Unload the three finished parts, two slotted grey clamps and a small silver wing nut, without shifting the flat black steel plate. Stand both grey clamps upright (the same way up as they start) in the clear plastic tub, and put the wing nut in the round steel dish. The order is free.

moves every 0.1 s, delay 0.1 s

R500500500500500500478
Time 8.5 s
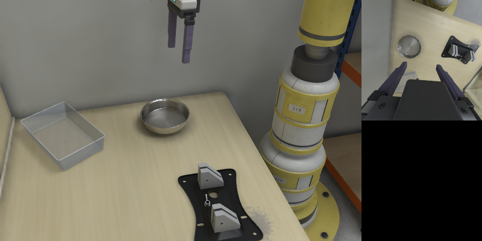C539 R498615461493600496539499408080e520482465

R502503497500496500500
R506508492501490500500
R511515486503480498500
R516521481504470496500
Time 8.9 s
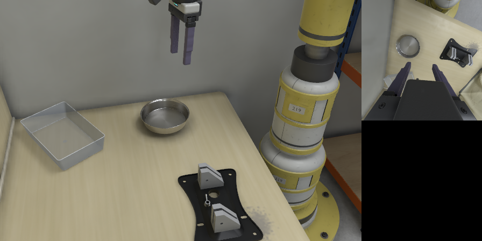C539 R500619458495600497554500416058e519485462

R518523478504463495500
R517523477503460495500
R516523477502459499500e487521469
R514522478500459504500e495520472
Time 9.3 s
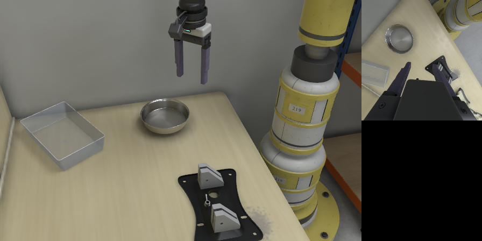C539 R508629448501600501592500461058e511494448

R512521478498459507500e503521476
R511520478498459509500
R512519479498460510500
R512519480499460511500
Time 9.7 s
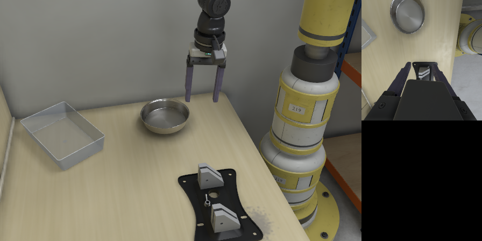C539 R514638438489599496597512522058e513504438

R511519479500460512500
R511519479500460513500
R512519479503461514500
R512519479507463516500
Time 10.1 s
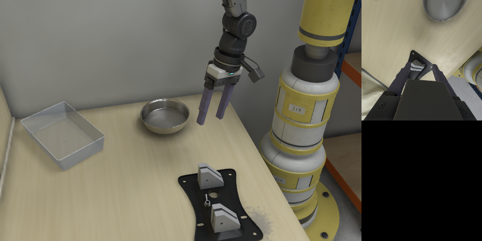C539 R519647429475596487562527573058e518516427

R511519480512465519500
R510519481516467521500
R510519481518470520500
R511519480518472519500
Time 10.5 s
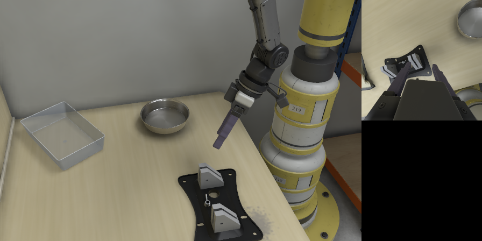C539 R523655420453588490511517598058e536532407

R511516482514477515500
R509512487509483508500
R505507492505490504500
R502503496502496501500
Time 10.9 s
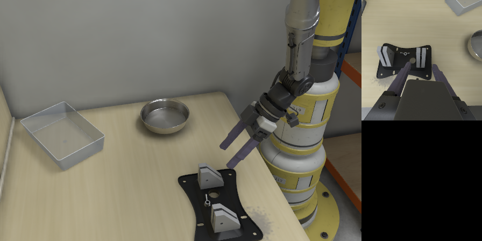C539 R527661414443581489483501598058e551542398

R501501498
R500500499500500500500
hold
hold
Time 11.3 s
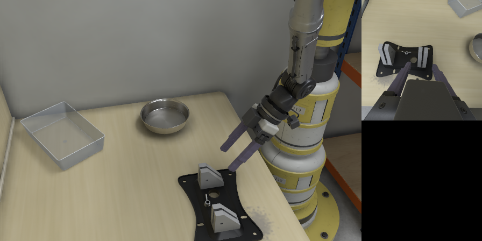C539 R527661414443581489482500598058e551542397

R497505500
R493510499
R488516498500499500500
R485521498
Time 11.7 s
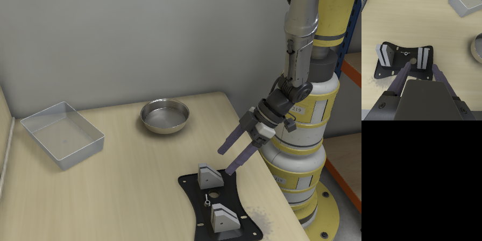C539 R524665413443581489481500598058e548545399

R485522498
R487518498
R491513498
R494508499
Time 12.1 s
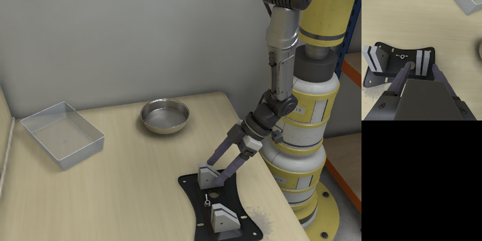C539 R518673412443581489481500598058e543552403

hold
R500501500
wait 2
R500500500500500500460
R500500500500500500460
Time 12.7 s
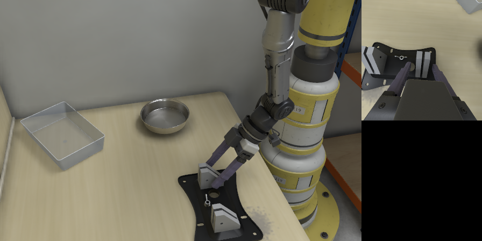C539 R518674412443581489481500598058e543553403

R500500500500500500460
R500500500500500500460
hold
hold
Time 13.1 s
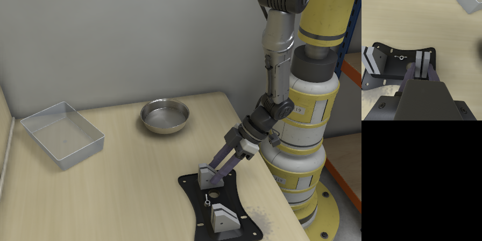C539 R518674412443581489481500598031e543553403

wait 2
R500491500
R498481501
R489471505500502500500
R478466511500503500500
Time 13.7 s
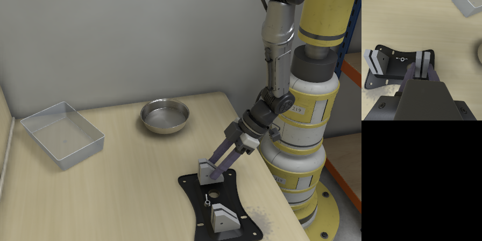C539 R516667413443581489482500598031e540545404

R466472517500505499500
R457482521500507499500
R452490523501507500500
R450495523501505500500
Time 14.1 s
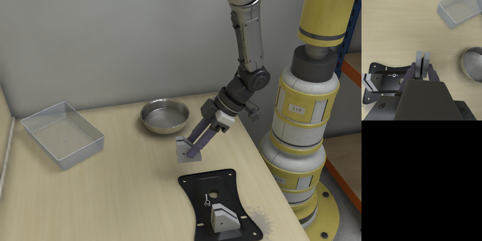C539 R498658422443582495491500600031e523535417

R451498524500504500500
R451499524500503500500
R451500523500502500500
R451500523
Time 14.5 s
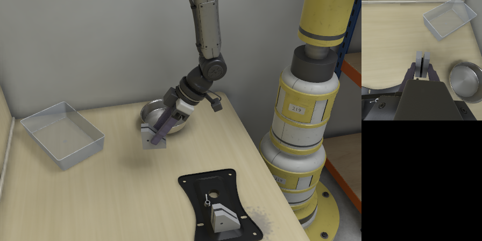C539 R476657432444582497495500600031e510533434

R451499523
R451499523
R451499523
R451500523500499500500
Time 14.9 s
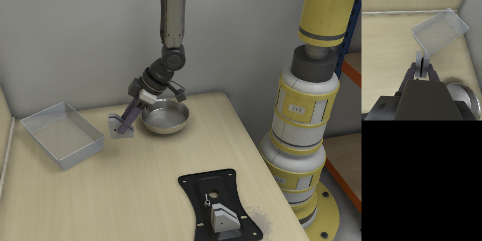C539 R454657443444582497495500600031e503534448

R451500522500499501500
R451500523500499501500
R452500523501499501500
R454501522
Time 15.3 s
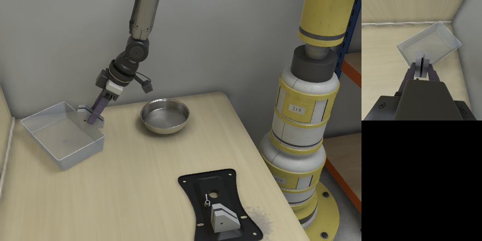C539 R433658453443582496493500600031e500540459

R462503517500500501500
R472504513
R484504508500500501500
R494502503
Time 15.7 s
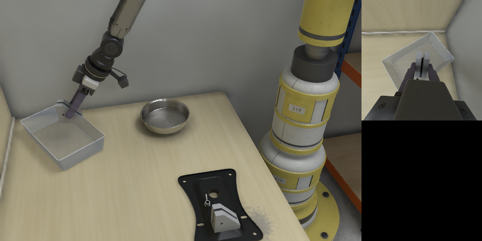C539 R420659459442582496493500600031e500550464

R498501500
R499501500
hold
hold
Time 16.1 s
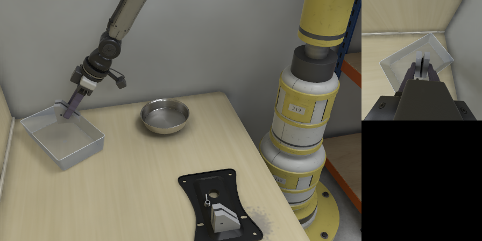C539 R419660459442582496493500600031e500551465

hold
R500506500
R500513500501500501500
R500521499501499501500
R500527498
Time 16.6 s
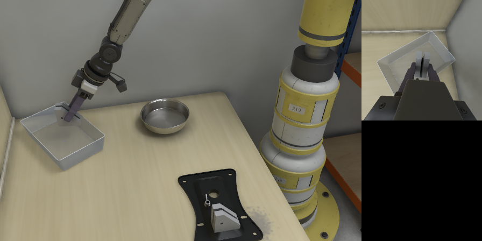C539 R419665459442581496492499600031e501557465

R500528498
R500524498499499500500
R500516499
R500510500
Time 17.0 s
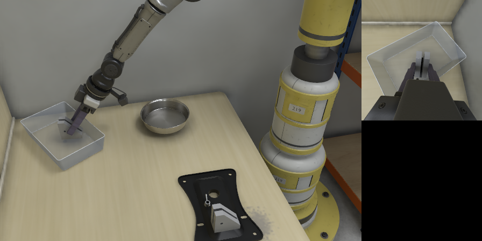C539 R419676458442581495491500600031e507573465

hold
R500501500
hold
hold
R500500500500500500515
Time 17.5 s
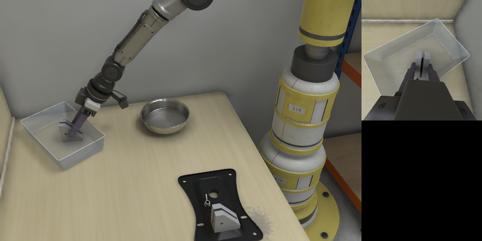C539 R419677458442581495491500600031e509576465

hold
hold
hold
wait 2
R502492499
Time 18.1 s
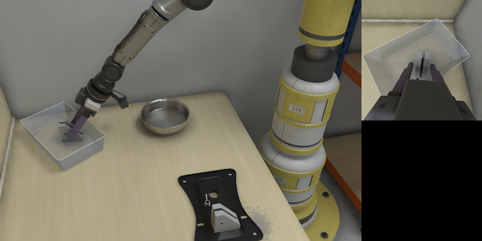C539 R419677458442581495491500600046e509576465

R506483499500500500512
R510478498500501500500
R515479496499501499500e505470497
R517478495499501499500e509471497
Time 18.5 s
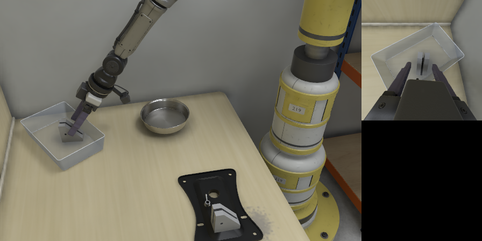C539 R422669457442581496492500600058e507562464

R525479490500502498500e509466492
R536481482500502498500e510462486
R545484474500502497500
R546491471499502497500
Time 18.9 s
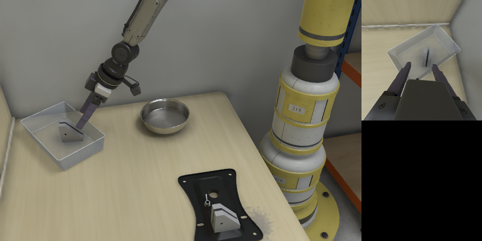C539 R435660451443582497495501600058e511546458

R546497470499501497500
R545500469500501498500
R544500468500502498500
R544501468
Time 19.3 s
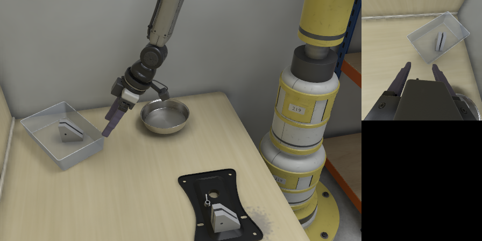C539 R455658438446584498497501600058e517538446

R544501468500501498500
R544501469
R543500468500500498500
R544500468
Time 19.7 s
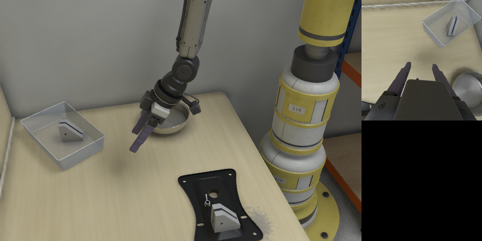C539 R474658424448585499499501600058e525534433

R544501468500499499500e528497471
R543501468500498500500
R543500468500497500500
R544500468500497500500
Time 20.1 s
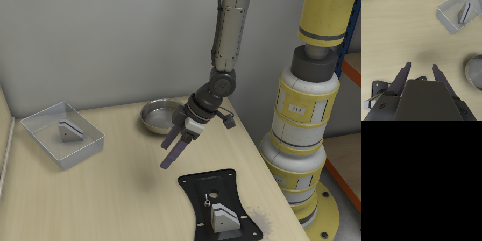C539 R494658410448586498497500600058e538533419

R544500468500496500500
R543500468500495500500
R543501468500494501500
R543502467500493501500
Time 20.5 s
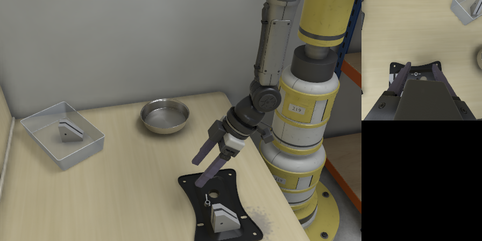C539 R513658395448585495491500600058e553533407

R538503470500493500500
R531504475499494500500
R520504482499496500500
R510505490500498500500
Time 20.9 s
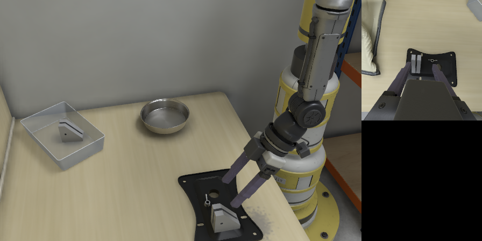C539 R528660383447584490481500598058e565535400

R503503495500499500500
hold
hold
R499501500
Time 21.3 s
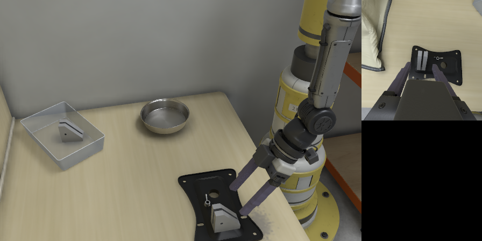C539 R530661382447584489480500598058e566536399

R497505500
R495509499
R491515498
R487521497
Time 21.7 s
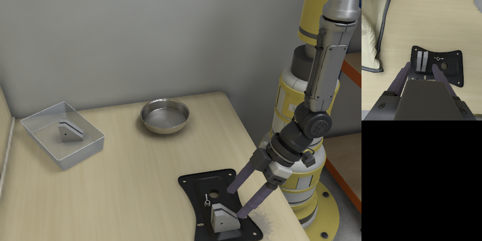C539 R527665381447584489480500598058e564540399

R487521498
R490517497
R493512498
R495508499
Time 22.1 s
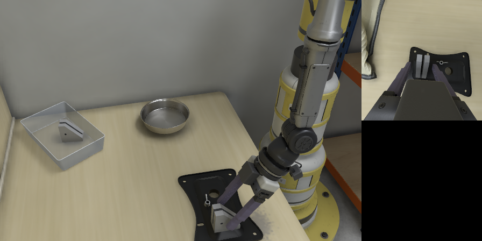C539 R523673380447584490480500598058e561548400

hold
R500501500
R500500500
hold
R500500500500500500460
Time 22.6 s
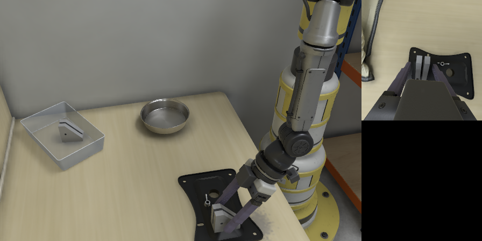C539 R522674380447584489480500598058e560549400

R500500500500500500460
R500500500500500500460
R500500500500500500465
hold
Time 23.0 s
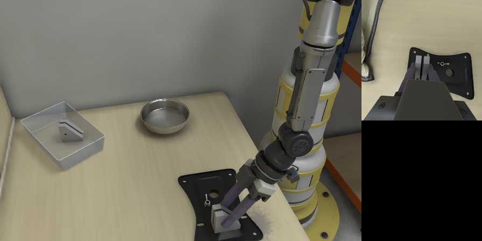C539 R522673380447584489480500598031e560549400

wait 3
R500491500
R498481501
R490471506499500499500e491471510
R480466513497501498500
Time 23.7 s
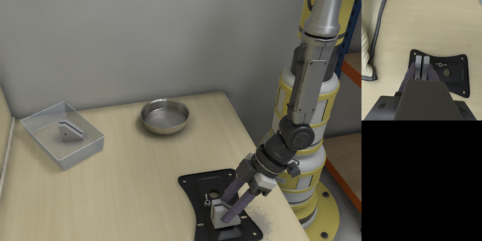C539 R520666381448585488480501598031e559541402

R469472519496503497500
R460482525495504497500
R456490528494503497500
R455495528494503497500
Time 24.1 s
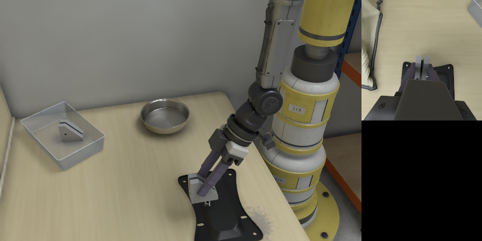C539 R504657391452586484484510598031e545532416

R455498528495503498500
R455500528496502498500
R454500529497501499500
R454500529498501500500
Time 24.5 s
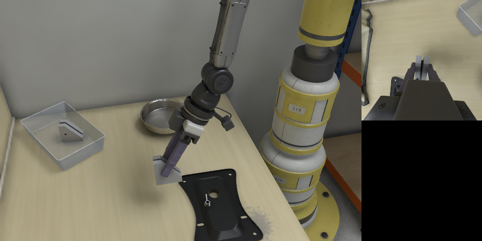C539 R484656404454586479488517598031e534534432

R454500529499501501500
R454499529500501502500e485513527
R454499530502500503500
R454500530504500503500
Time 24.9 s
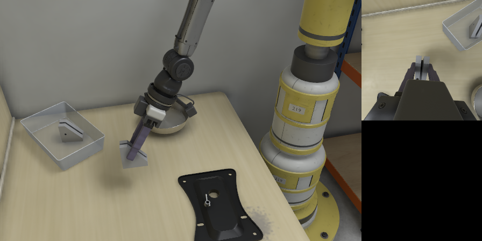C539 R464656417452585480488517598031e526539444

R453500530504501502500
R454499531504501502500e473507514
R454499531504501502500e469505513
R454500531504501502500e474511514
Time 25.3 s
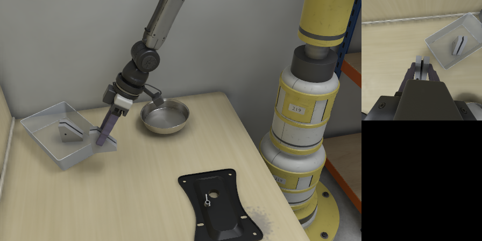C539 R443656430449585485489511599031e515543450

R454501530505501502500
R456502529505501502500
R465503524505501502500
R476504517505502502500e498523506
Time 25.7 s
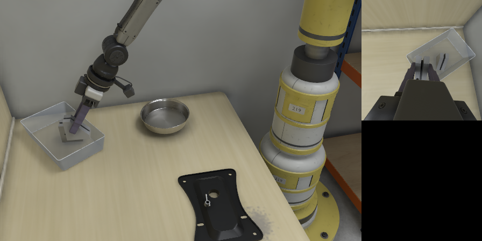C539 R425658442447585492490503599031e509553456

R486503510
R494502504
hold
hold
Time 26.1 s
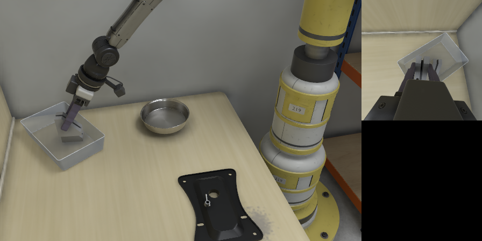C539 R422659445447584495492500600031e508557457

hold
hold
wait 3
R500505499
R500513499
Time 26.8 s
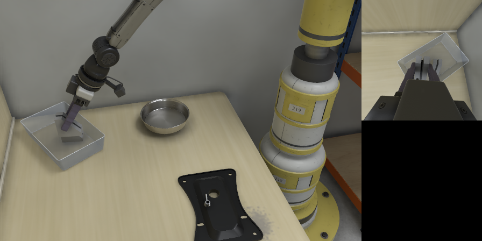C539 R422659444446584495492501600031e508558457

R500522500e499521499
R500528500e500528500
R500528500e504533500
R500524500e506532501
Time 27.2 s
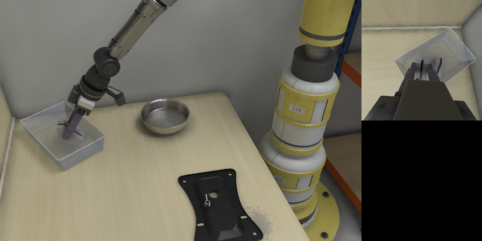C539 R422669444447584495492501600031e509569457

R500517500e505523500
R500510500e503514500
Re501506500
R500501500
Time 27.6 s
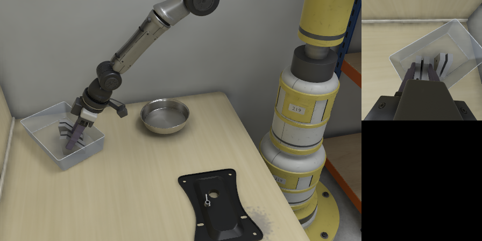C539 R422676444446584495492500600031e510576457

hold
hold
R500500500501500500515
hold
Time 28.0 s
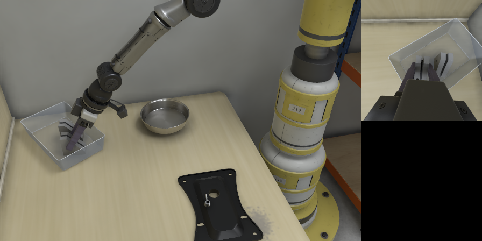C539 R422676444446584495492500600031e511577457

R500500500500500500500
hold
hold
hold
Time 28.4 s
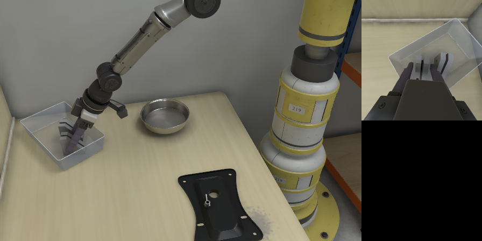C539 R422676444446584496492500600046e511577457

hold
hold
R500500501
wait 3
R502493500
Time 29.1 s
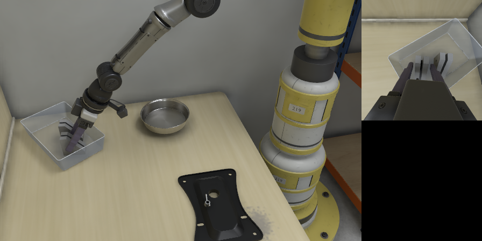C539 R422676444446584496492500600046e511577457

R506484499
R514479495499500498500e490455495
R524479492499500495500
R530480489498500492512
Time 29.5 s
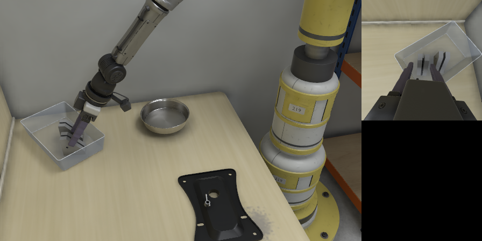C539 R427668443449586495492501600046e507560455

R540486484498501487500e490453488
R547491479498501484500e491459484
R551495476499500483500
R551498475499500486500
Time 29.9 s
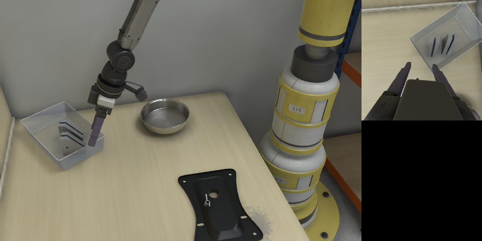C539 R447663434468594493493505600058e504542449

R550500475499501491500
R549501475499501494500
R548501474498501496500
R547501474498500498500
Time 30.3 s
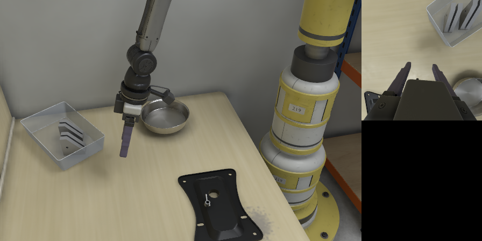C539 R468663423477597491496508600058e509535439

R547501474498500499500e512489474
R547500473498499500500e513490471
R547500473
R546500474500498501500
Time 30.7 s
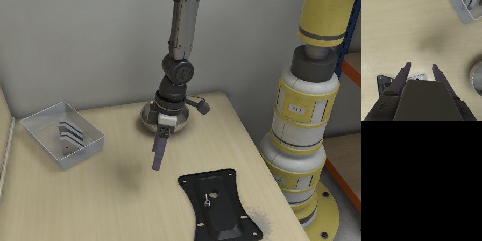C539 R489663412477597489495510599058e516531427

R546501475502497504500
R545502476504496506500
R544505477506495506500
R538508479505495505500
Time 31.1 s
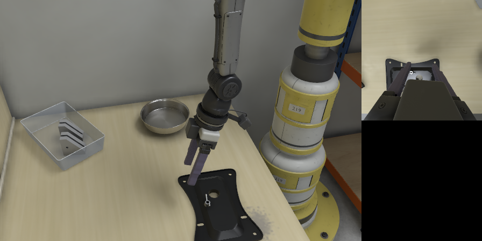C539 R509664401470595493488503599058e530531409

R529511483503496503500
R519510488501497501500
R509506493
R502503497
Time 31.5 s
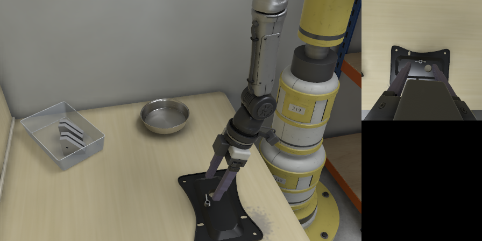C539 R518668396467594495484500599058e539535401

R500502499
R500501499
hold
hold
hold
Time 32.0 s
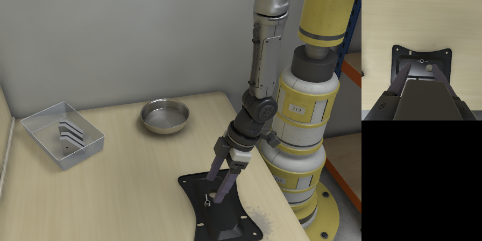C539 R518668396468594494484500599058e539536401

R498507500
R496514499500499500500
R494520499
R492523499500499500500
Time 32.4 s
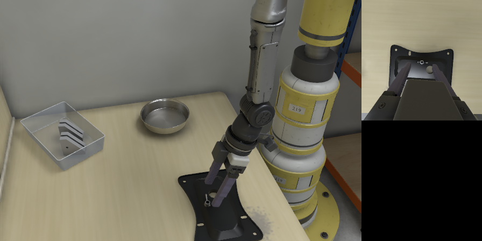C539 R516674395468594494483500599058e539541402

R494519499
R496512499500499500500
R498505500
R499501500
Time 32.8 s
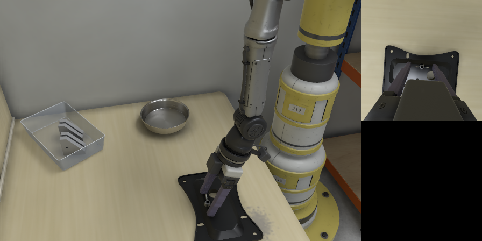C539 R514680395468595494481500598058e537547403

hold
hold
R500500500500500500477
hold
hold
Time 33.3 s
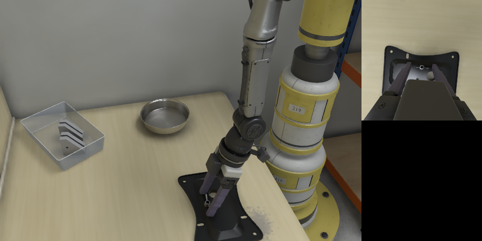C539 R514679395468595494481500598043e537547403

hold
R500500500500500500495
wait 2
R500492501
R499484503
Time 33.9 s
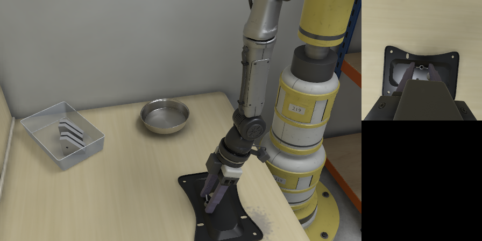C539 R514678395468595494481500598037e537546403

R495479514500501500500
R491477529500503499500
R486482540500504499500
R484490546501504499500
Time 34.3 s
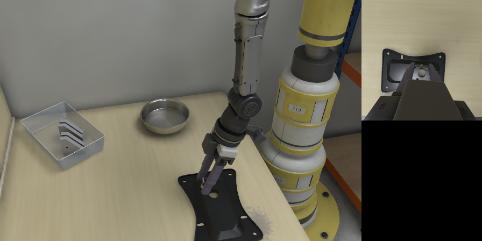C539 R510669406469595495485501599037e530537410

R483495549501504500500
R483498550501504500500
R483500549500504500500
R483500549500504500500
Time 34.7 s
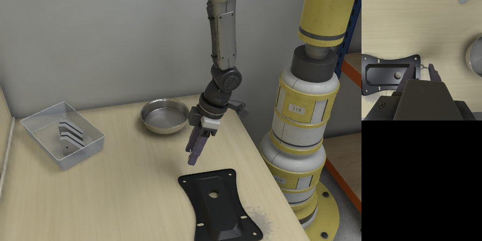C539 R503668428469595497491500600037e518535428

R483500549500503500500
R483500549501503500500
R483500549501504501500
R482500549500505501500
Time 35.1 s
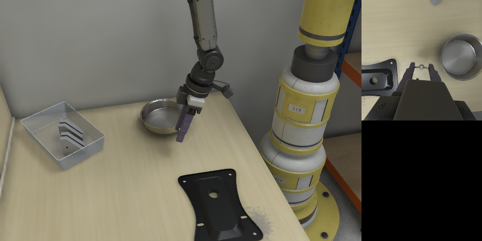C539 R496668450469595498496500600037e509536449

R482500549500505501500
R483500548501505501500
R486500542501505501500
R488500535501504501500
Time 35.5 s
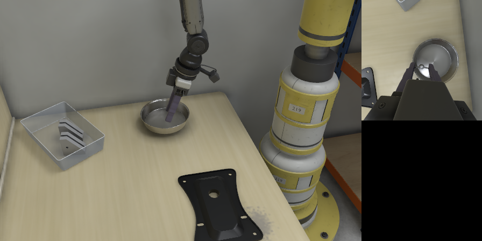C539 R489668470468595501503500600037e506536470

R492500522501503500500
R496500511
R498500505500501500500
R499500502
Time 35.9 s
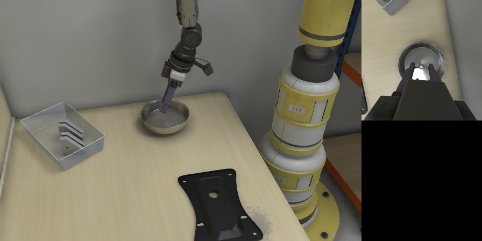C539 R486668477468595502506500600037e506536476

hold
hold
R500506500
R500514500
R500521500
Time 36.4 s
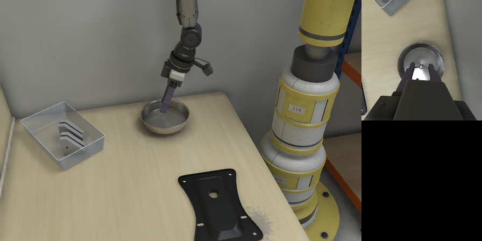C539 R486670477468595502506500600037e506539476

R500524500
R501519500
R501511500
R500504500
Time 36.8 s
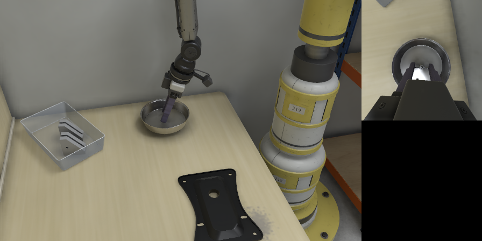C539 R486679477468595502506500600037e507547476

hold
hold
R500500500500500500517
hold
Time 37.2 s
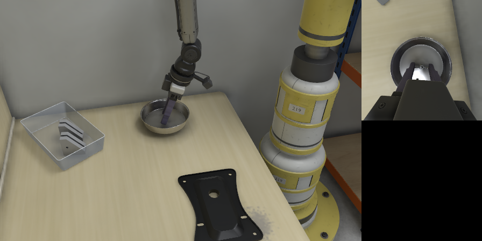C539 R486679477468595502506500600037e507547476

hold
hold
hold
hold
R501493500
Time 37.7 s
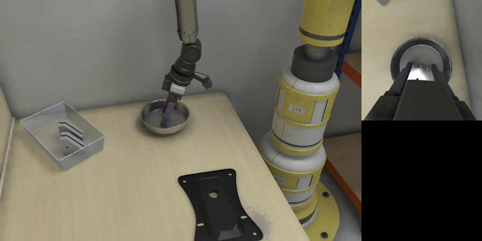C539 R486679477468595502506500600054e507547476

R503483500
R504470500
R507461499
R507456499
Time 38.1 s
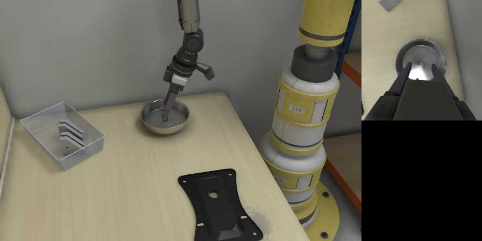C539 R488667477467595502506500600054e506535476

R508457500
R506466500
R504478500
R502489500
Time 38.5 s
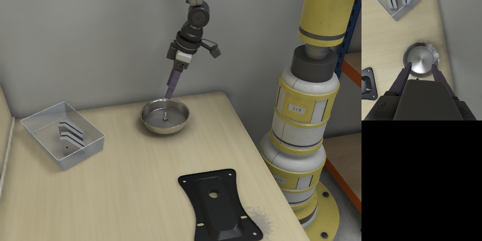C539 R491652477467595502506500600054e508520476

R501496500
hold
hold
hold
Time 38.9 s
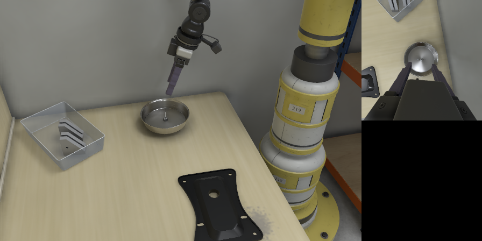C539 R491651477468595502506500600054e508519476

hold
hold
hold
hold
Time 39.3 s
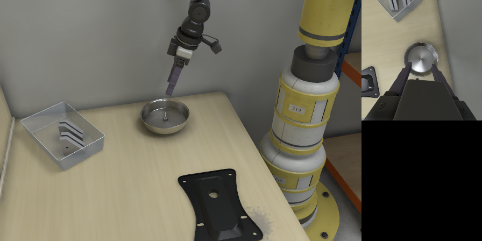C539 R491651477468595502506500600054e508519476

hold
hold
hold
hold
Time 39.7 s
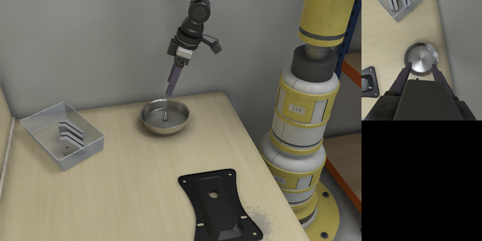C539 R491651477468595502506500600054e508519476

done
